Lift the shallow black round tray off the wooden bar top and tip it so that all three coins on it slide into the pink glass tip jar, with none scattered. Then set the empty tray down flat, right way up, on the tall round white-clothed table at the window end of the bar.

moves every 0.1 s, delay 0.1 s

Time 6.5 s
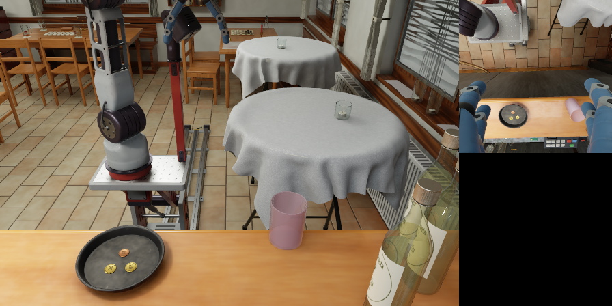C531 R480548477500600501600500499126t518426647i518574647m482574647r482426647e408523525

hold
R499505495500501499500t500504500i500496500m500496500r500504500
R498512488500502498500t500507500i500493500m500493500r500507500
R496520479500504496500t500510500i500490500m500490500r500510500
R494527472499506495500t500510500i500490500m500490500r500510500
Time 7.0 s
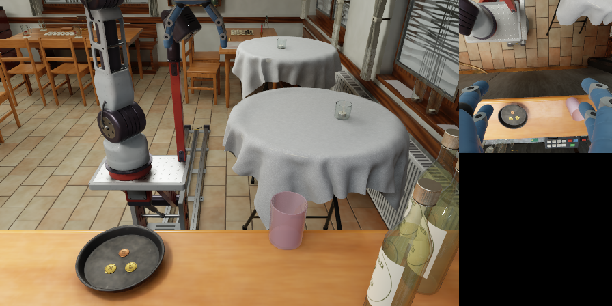C531 R480552472503600501600497496117t518433647i518567647m482567647r482433647e407523525

R491531467499507494500t500509500i500489500m500489500r500511500
R490533465499507493500t500507500i500489500m500489500r500511500
R488534464499507493500t500505500i500489500m500489500r500511500
R486534464498507493500t500505500i500489500m500489500r500511500
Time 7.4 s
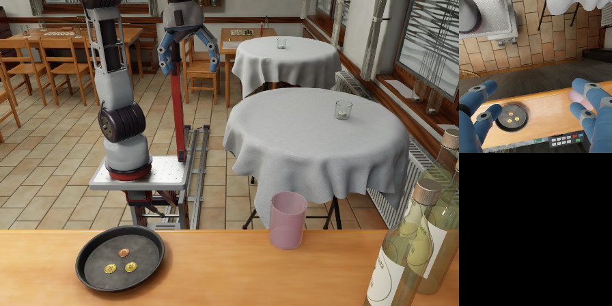C531 R476565458513599499598487486094t518443647i518554647m482554647r482446647e405523527

R484533465498507493500t500506500i500489500m500489500r500511500
R482532466498507493500t500507500i500489500m500489500r500511500
R480533466498507494500t500508500i500489500m500489500r500511500
R478533467498508494500t500509500i500489500m500489500r500511500
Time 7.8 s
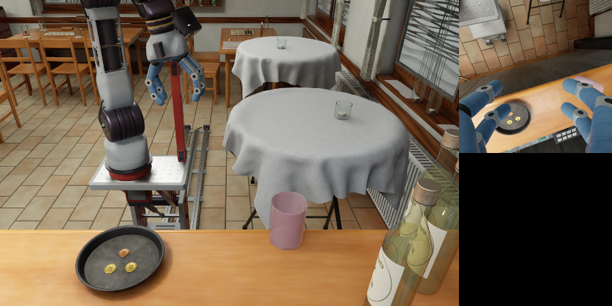C531 R470577446521598496595479478077t518450647i518543647m482543647r482458647e405523527

R476532469497508494500t500509500i500488500m500488500r500512500
R475531470497507494500t500509500i500488500m500488500r500512500
R474531470497507494500t500509500i500488500m500488500r500512500
R472532470497507494500t500510500i500488500m500488500r500512500
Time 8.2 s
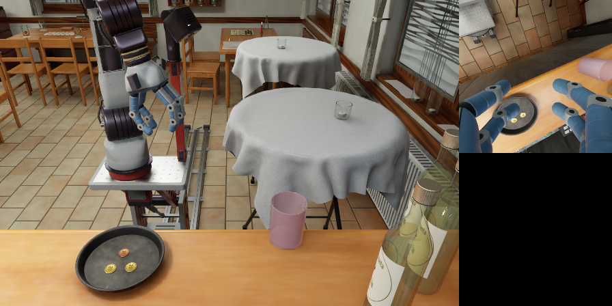C531 R459592431530595490589469468049t518462647i518528647m482528647r482473647e406523525

R470531473497508494500t500510500i500494500m500494500r500506500
R469531474497508494500t500511500i500494500m500494500r500506500
R468530476497507494500t500511499i500495499m500495499r500504499
R466530476496507494500t500511500
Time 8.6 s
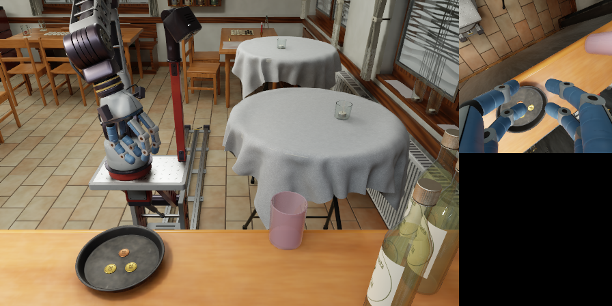C531 R446605420537591483582460460028t518475647i518519647m482519647r482481647e406524521

R465529478496508494500t500505498i500491497m500491497r500509497
R464529480496508494500t500514494i500477490m500477490r500523490
R463529482496507494500t500501500i500501501m500501501r500500501
R461529483496507495500t500505499i500497499m500497499r500503499
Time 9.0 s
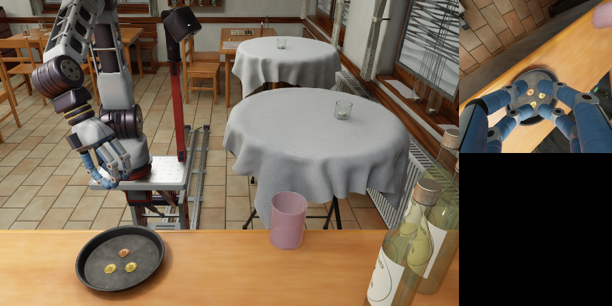C531 R432616411543587474573450454001t518487643i518504641m482506642r482493642e405524514

R461527485496507495500t500496503i500513505m500511504r500490504
R463526487496507495500
R468522491496506496500t500497502
R475517494497505497500m500503501
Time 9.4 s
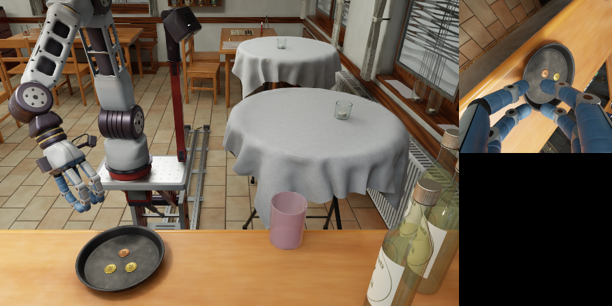C531 R417627406546582466565443450016t518484646i518516646m482516646r482484646e402525507

R484510496
R492505498
hold
hold
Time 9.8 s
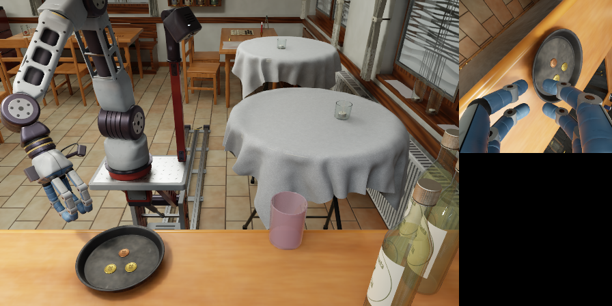C531 R412629404546581463563441450018t518483647i518517646m482517647r482484646e400526504

R501500500500501500500
hold
hold
R502503500
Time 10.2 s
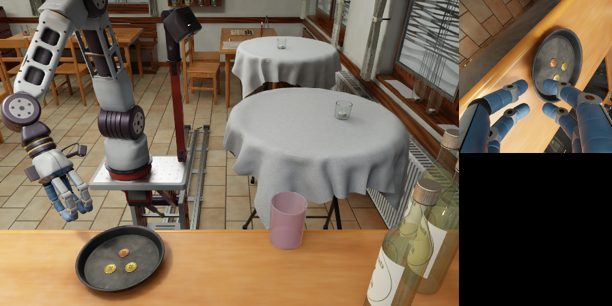C531 R412629404546581463563441449018t518483647i518517646m482517647r482484646e401526505

R507510499
R511516498
R514520497
R514521497
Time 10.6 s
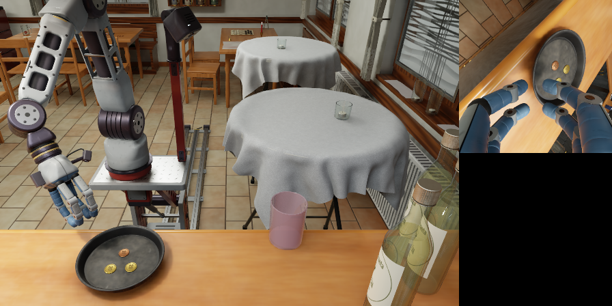C531 R416635404545581463563441449018t518483647i518517646m482517647r482484646e401527501

R513521495
R511518494
R509515494
R507511496
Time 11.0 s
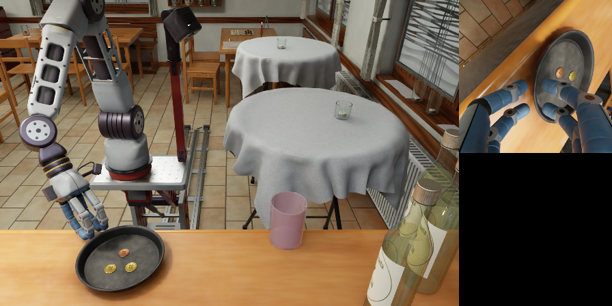C531 R421643402545581463563442449018t518483647i518517646m482517647r482484646e401528495

R505509496t500501500
R504507497t500504500i500497500m500496500r500503500
R503504498t500505500i500496500m500495500r500504500
R501502499t500505500i500495500r500505500
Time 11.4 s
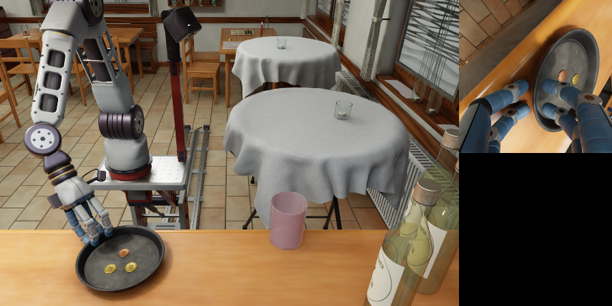C531 R422646401545581463563442449015t518485647i518516646m482516647r482485646e402529492

R501502499t500505500i500495500m500495500r500505500
R501502499t500505500i500495500m500495500r500505500
Rt500505500i500495500m500495500r500505500
Rt500505500i500495500m500495500r500505500
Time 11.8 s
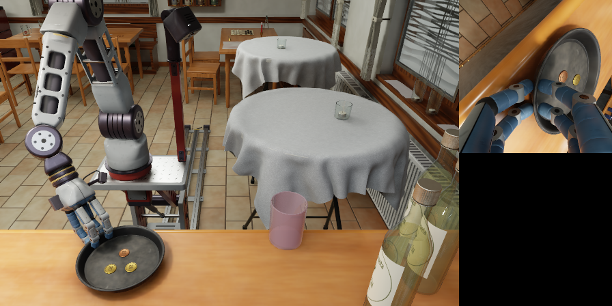C531 R423646400545581463563441449002t518492647i518510647m482509647r482491647e402529491

Rt500501500i500498500m500495500r500505500
Rt500508496i500488495m500489495r500511495
Rt500520488i500472483m500472483r500527483
Rt500530479i500459468m500460468r500540468
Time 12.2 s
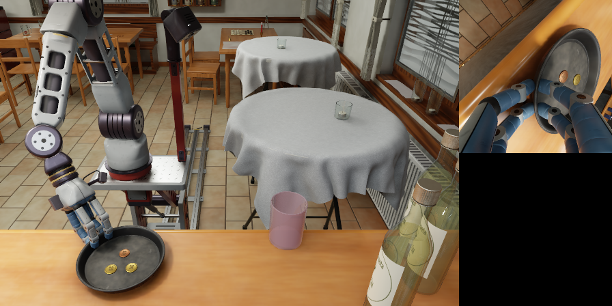C531 R423646400545581463563441449000t519494646i518508646m482507647r482493646e402529491

R501496500500499499500t500530479i500458467m500459467r500541467
R502489501499499498500i500459468r500540469
R504480502497499497500t499528481
R508472504497498496500
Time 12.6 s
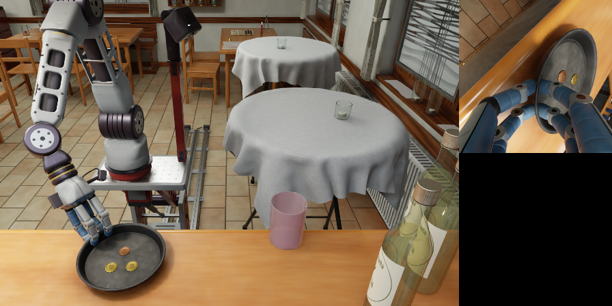C531 R424642401547580462562439450000t519495645i518507646m482506646r482494645e402529494

R516467507497498495500
R527465512498497495500
R537467516499496496500
R543470518500496496500
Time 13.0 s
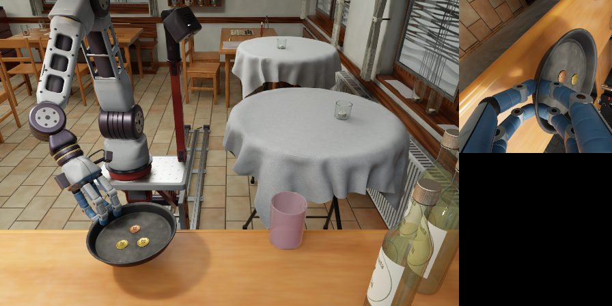C531 R434629405553576462561435455000t519495645i518507646m482506646r482494645e404526505

R547475520500496496500
R550478522500496497500
R551481521501495498500
R552483521502495498500
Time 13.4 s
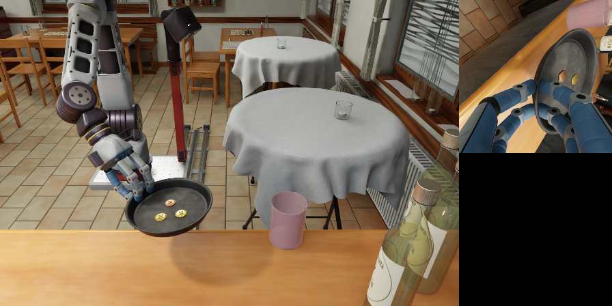C531 R452620412557574465561433457000t519495645i518507646m482506646r482494645e406524513

R552485522502495498500
R552485522502496498500
R552485522502496498500
R553486521503495498500
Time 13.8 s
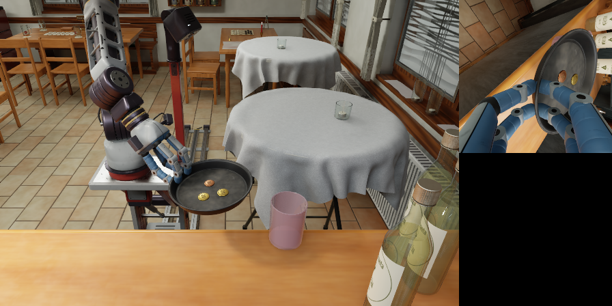C531 R476614422561574472562433459000t519495645i518507646m482506646r482494645e408524519

R553486521503495498500
R552485521503495498500
R552485522503496498500
R552485521505496497500
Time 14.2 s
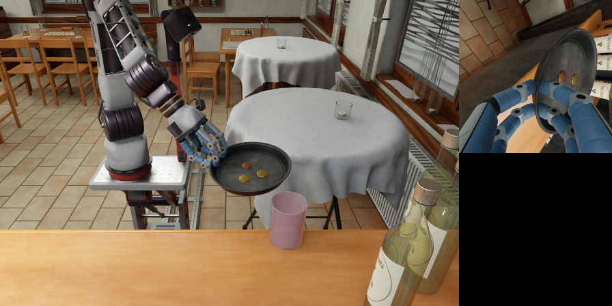C531 R497608431563574479564434460000t519495645i518507646m482506646r482494645e411524518

R550486520507496496500
R545487518508497496500
R539488516508497496500
R532490514509498495500
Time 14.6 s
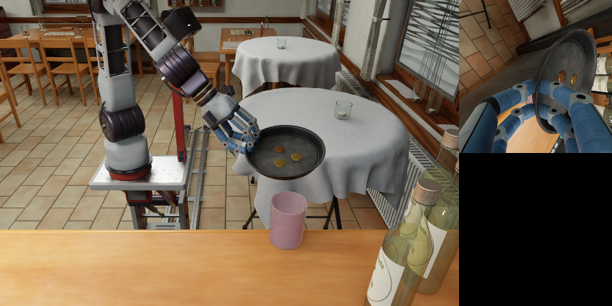C531 R516603439567574490563436456000t519495645i518507646m482506646r482494645e416525514

R525492511510499494500
R520493509510499494500
R516494506510499495500
R513495505509500496500
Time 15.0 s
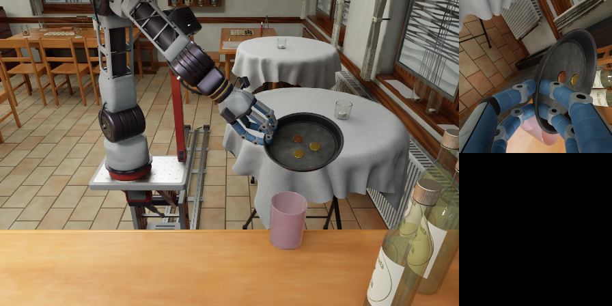C531 R525600443571570499560438449000t519495645i518507646m482506646r482494645e420525511

R508497503507500497500t499527482i500458467m500459467
hold
hold
R500500500
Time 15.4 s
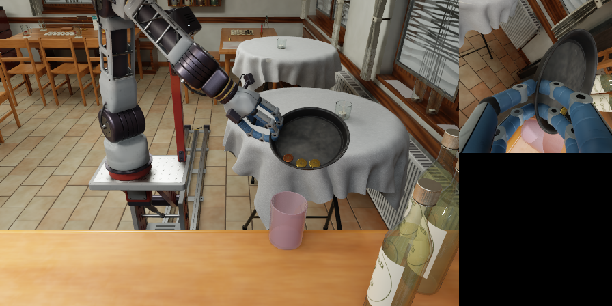C531 R528599444573568505558441444000t519495645i518507646m482506646r482494645e422526508

R500500500500500499500
R499499498502500499500
R498498494506500500500
R496499489510499499500
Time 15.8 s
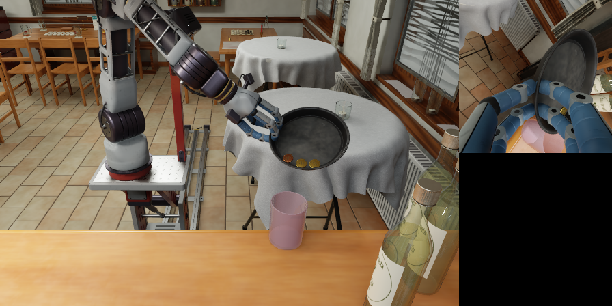C531 R527599443574567507558443442000t519495645i518507646m482506646r482494645e422527507

R494501486513499496500
R491502483515499493500
R490502482517499492500
R490503481518499492500
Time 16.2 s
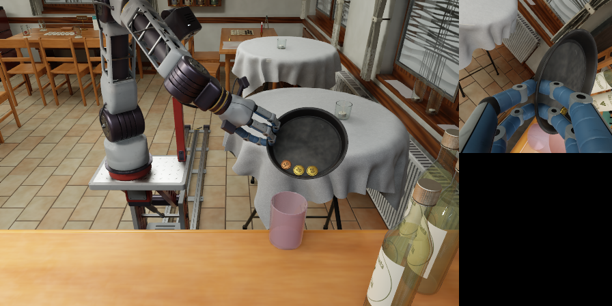C531 R524599437578559522555452432000t519495645i518507646m482506646r482494645e425529497

R491502481518499493500
R492502482518498493500
R492501482518498493500
R492501483518498493500
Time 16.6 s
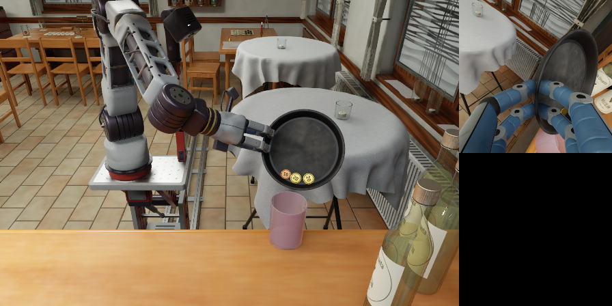C531 R521599430582544537553466422000t519495645i518507646m482506646r482494645e428535484

R493500484517499492500
R494499485517499492500
R494499486518498493500
R494500486518498493500
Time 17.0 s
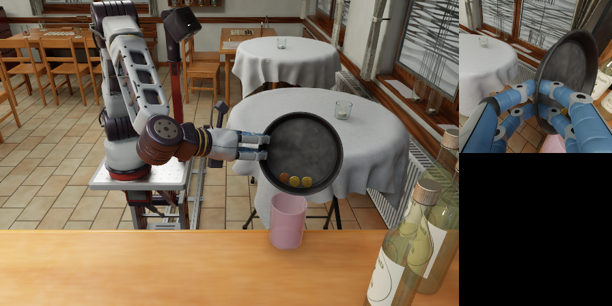C531 R518599424585525547551481416000t519495645i518507646m482506646r482494645e430541473

R494501487517498493500
R495500488514499493500
R496500489513499494500
R497500491511499494500t499526483i501458466
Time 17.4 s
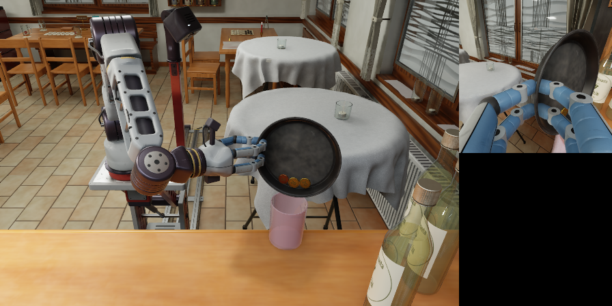C531 R516598419585507552552494415000t519495645i518507646m482506646r482494645e431548464

R497501491511499495500
R496501492510499495500
R496500492509499495500
R497501492509499495500
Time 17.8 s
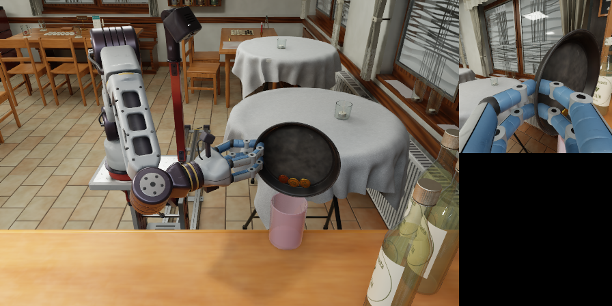C531 R515598416585494553553503415000t519495645i518507646m482506646r482494645e432553458

R497501492510499496500
R497502492510499496500
R497502493509500496500
R498502495506500497500
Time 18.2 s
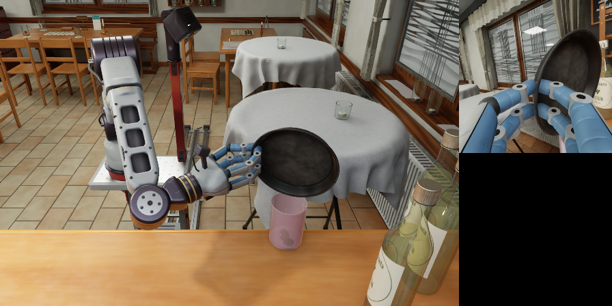C531 R514599413584482552554512417000t519495645i518507646m482506646r482494645e433557454

hold
hold
R501499502
R503495507495500502500
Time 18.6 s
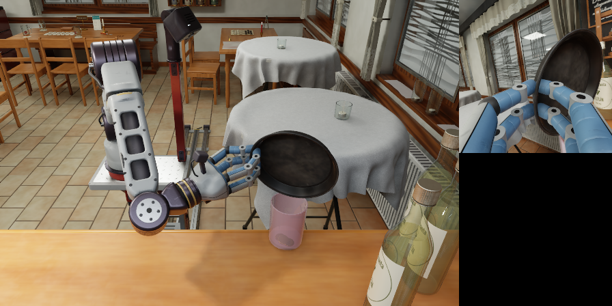C531 R513599412583480552554513417000t519495645i518507646m482506646r482494645e433558453

R506490513489500504500
R509486521483500507500
R512485525479501509500
R514484531475501510500
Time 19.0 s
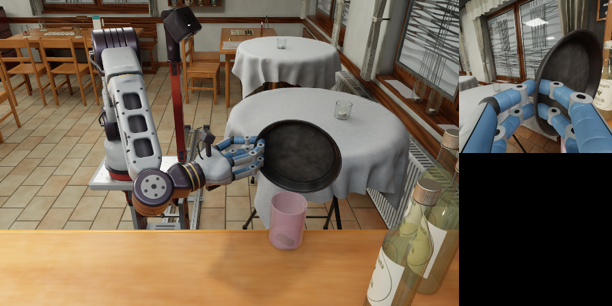C531 R517594420585499553553500415000t519495645i518507646m482506646r482494645e432549463

R515484534474501510500
R516486536473501510500
R516487536473502510500
R517489536472502511500
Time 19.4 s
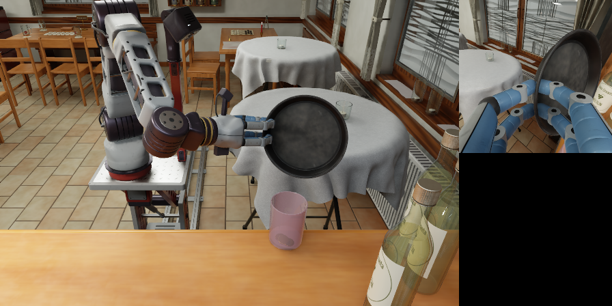C531 R524590434583530547554477419000t519495645i518507646m482506646r482494645e429536482

R517490537473501510500
R518491539473501510500
R520491539473501510500
R523489541472501510500
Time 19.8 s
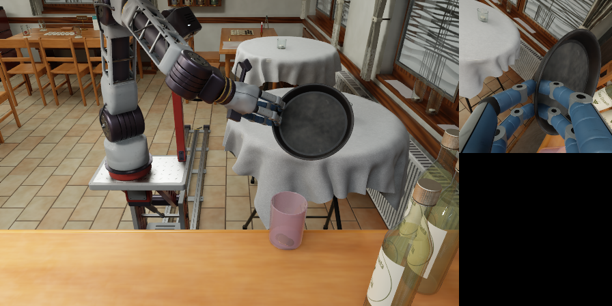C531 R531587449577557528558456431000t519495645i518507646m482506646r482494645e425528503

R528488540472500510500
R531485544473499510500
R534483547474498510500
R533481553476498508500
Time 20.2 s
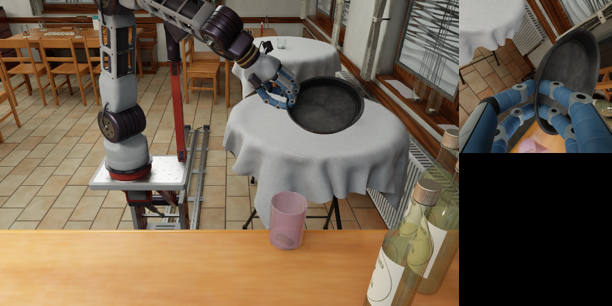C531 R541583464568573507565444448000t519495645i518507646m482506646r482494645e422526513

R532481558479498507500
R526483563483498505500
R521487566487498503500
R514490567491499502500t499526484m501459466r501539470
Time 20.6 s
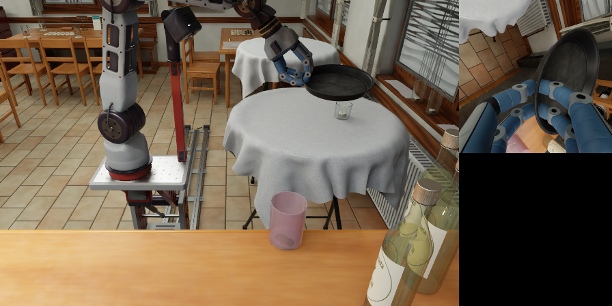C531 R553576488561578488572439467000t519495645i518507646m482506646r482494645e424525520

R511492568494499501500
R506494569496498501500
R502495570497498501500
R497497570498498500500
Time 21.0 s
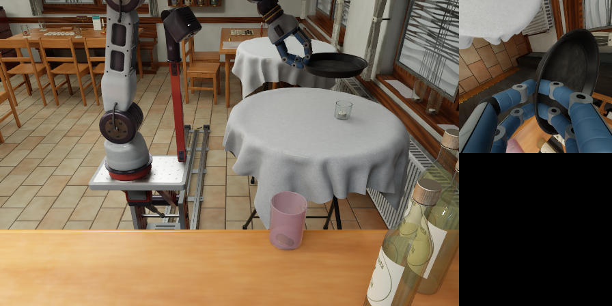C531 R557573520559579483575438475000t519495646i518507646m482506646r482494645e425525527

R494498570
R489498569499498500500
R488499568
R485501568500498500500
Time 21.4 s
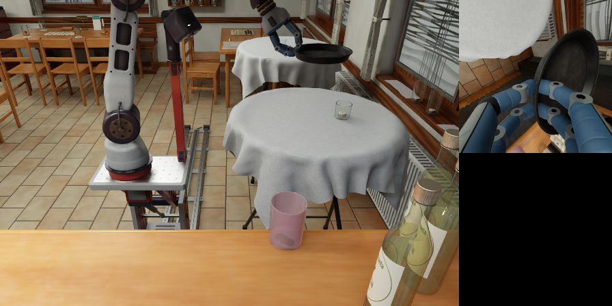C531 R553572548559579482575438477000t519495646i518507646m482506646r482494645e425525532

R483503568
R481506567
R481509566501499499500
R482513566501498499500
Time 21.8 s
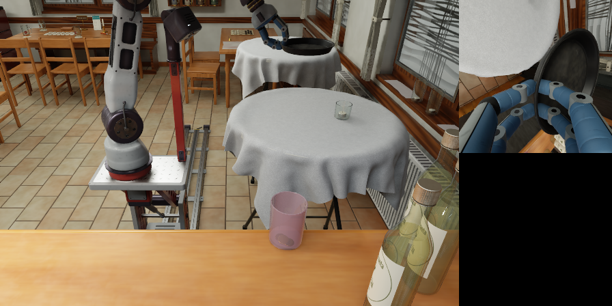C531 R546575576559579483576438478000t519495646i518507646m482506646r482494645e426526539

R483516566
R486522565500498500500
R490526564
R497532562
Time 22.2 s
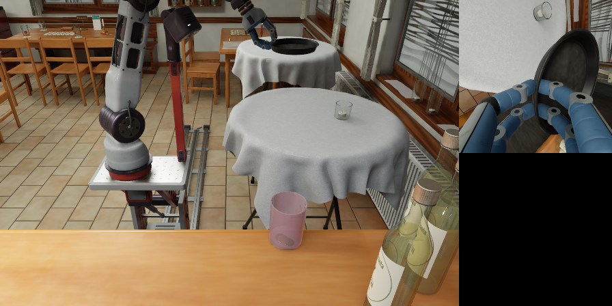C531 R540583602560578485576438480000t519495646i518507646m482506646r482494645e431529549

R504537559
R513541554i501458465m501459466r501539470
R520544550
R524546547
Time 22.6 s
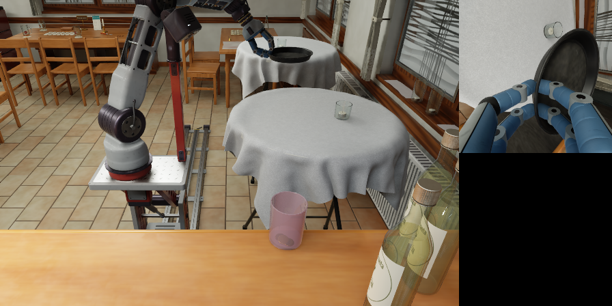C531 R544600625560579484576438480000t519495646i518507646m482506646r482494645e442538566

R525548544
R525550542
R524553540
R521556537
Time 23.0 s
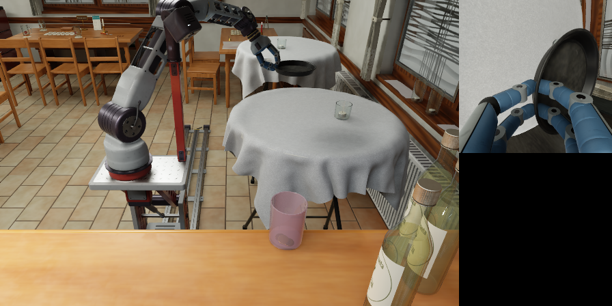C531 R554620642559579484576439480000t519495646i518507646m482506646r482494645e455554582

R519559532
R515562525
R512564518
R508562512
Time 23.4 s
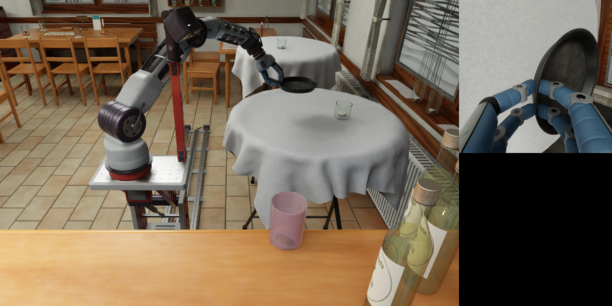C531 R560645653559579484576439480000t519495646i518507646m482506646r482494645e463571594

R506556507
R504544504500499499500
R503531503
R501516502
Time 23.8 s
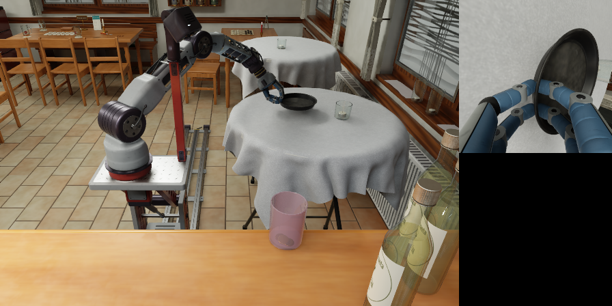C531 R562663655560579485576438480000t519495646i518507646m482506646r482494645e466579597

hold
R500500500
hold
hold
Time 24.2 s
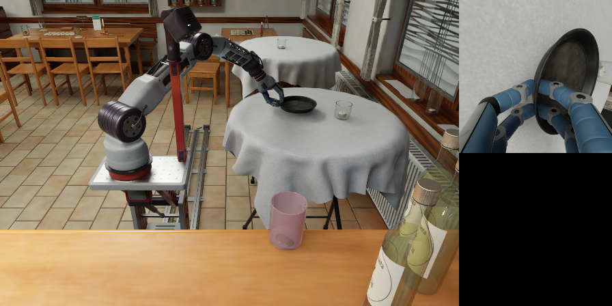C531 R562666655560579485576438480000t519495646i518507646m482506646r482494645e467581598

R500501500500500500500
R500502500500500501500
R500503500
R500503500500500501500
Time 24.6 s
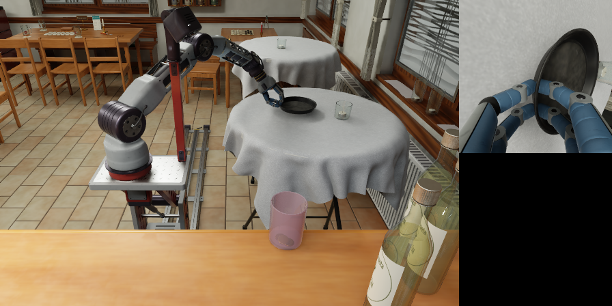C531 R562667655559579485577439480000t519495646i518507646m482506646r482494645e467582598

R500504500
R500504500500500501500
R500505500
R500505500
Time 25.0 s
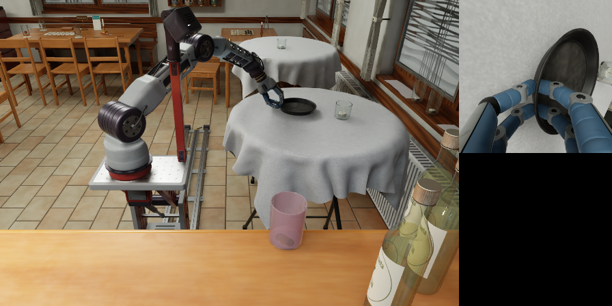C531 R562669655558580485578440480000t519495646i518507646m482506646r482494645e468583599

R500506500
R500506500
R500506500
R500505500
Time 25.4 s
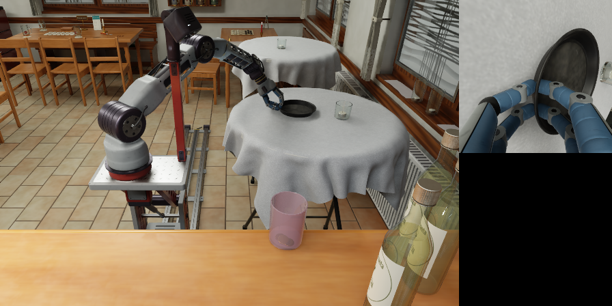C531 R562671655558580485578440480000t519495646i518507646m482506646r482494645e468584599

R500507500
R500500500
hold
hold
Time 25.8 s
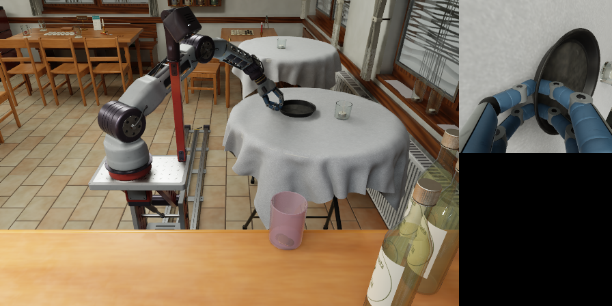C531 R562671656558580485578440480000t519495646i518507646m482506646r482494645e468584599

R500500500
hold
hold
Rt499515493i501473484m501474484r501524487
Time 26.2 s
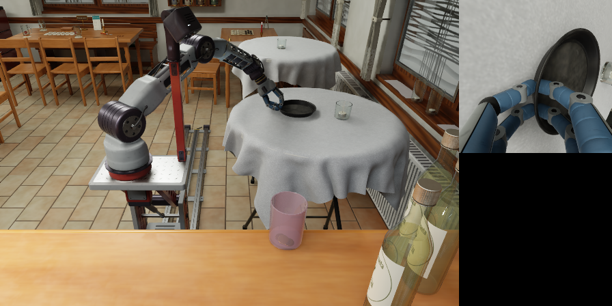C531 R562671656558580485578440480000t519495646i518507646m482506646r482494645e468584599

Rt500501499i500497499m500497499r500503499
Rt500499500i500501500m500501500r500499500
hold
Rt500500499i500500499m500500499
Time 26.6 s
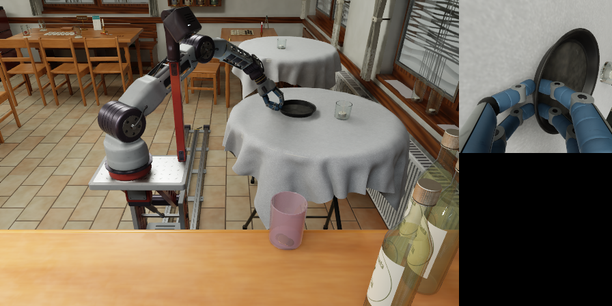C531 R562671656558580485578440480000t519493646i518509646m482508647r482492646e468584599

Rt500499499i500500499r500500499
Rt500496499i500503499m500503499r500496499
Rt500492501i500506500m500506500r500493501
Ri500507500m500507500r500492501
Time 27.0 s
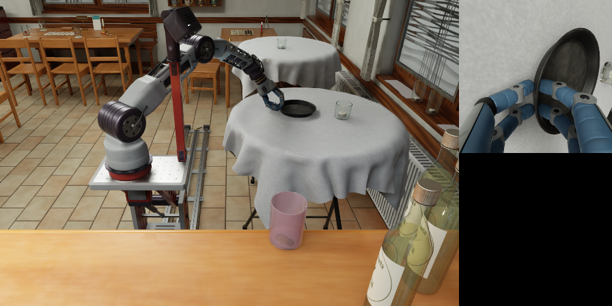C531 R562671656558580485578440480006t519490645i518512646m482511646r482490645e468584599

Ri500503501m500504501
R497498500t500493502i500503501m500504501r500492502
R493492501t500492502r500491502
R487483503t500491501i500503500m500503500r500491501
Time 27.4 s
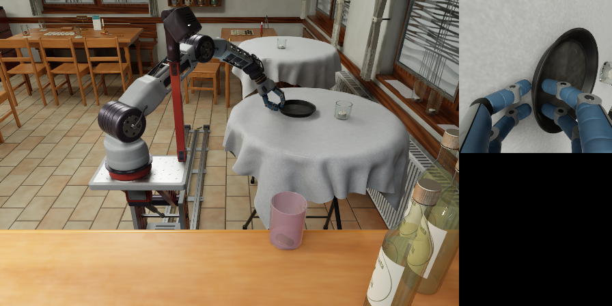C531 R561669656558580485578440480017t519483647i518517647m482516647r482483647e468583599

R483473505t500492500i500505500m500506500r500493500
R481463505t500493500i500508500m500509500r500494500
R482457504t500492500i500511500m500511500r500492500
R485455503t500493500i500510500m500509500r500493500
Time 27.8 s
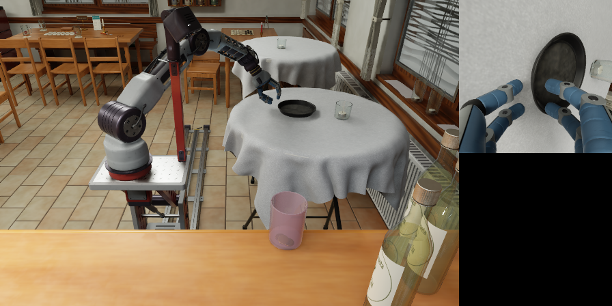C531 R554656657558580485577440480034t519474647i518524647m482524647r482475647e462573597

R487457504m500506500
R490462503t500498500i500503500
R493470502
R495481500
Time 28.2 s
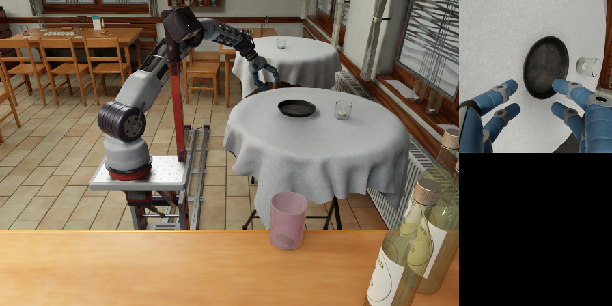C531 R550640659558580485578440480045t519469647i518530647m482530647r482470647e457567595

R498491500
hold
hold
hold
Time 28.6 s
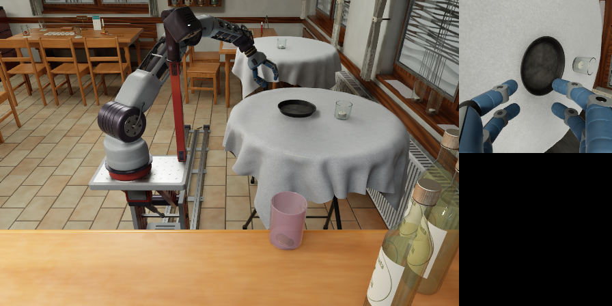C531 R549638659558580485578440480045t519469647i518530647m482530647r482470647e457566594

hold
hold
hold
hold
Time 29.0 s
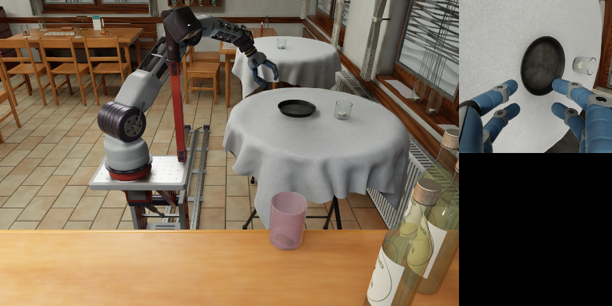C531 R549638659558580485578440480045t519469647i518530647m482530647r482470647e457566595

hold
hold
hold
hold
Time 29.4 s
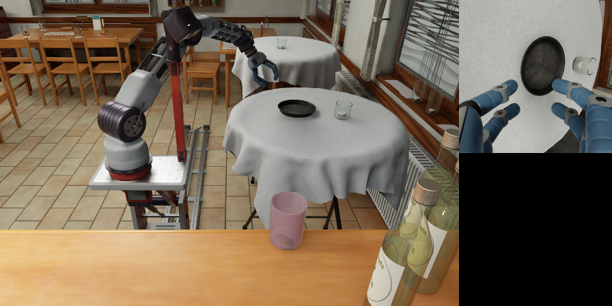C531 R549638659558580485578440480045t519469647i518530647m482530647r482470647e457566595

hold
hold
hold
hold
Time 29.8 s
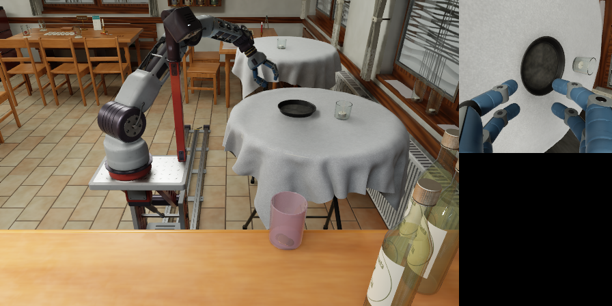C531 R549638659558580485578440480045t519469647i518530647m482530647r482470647e457566595

done
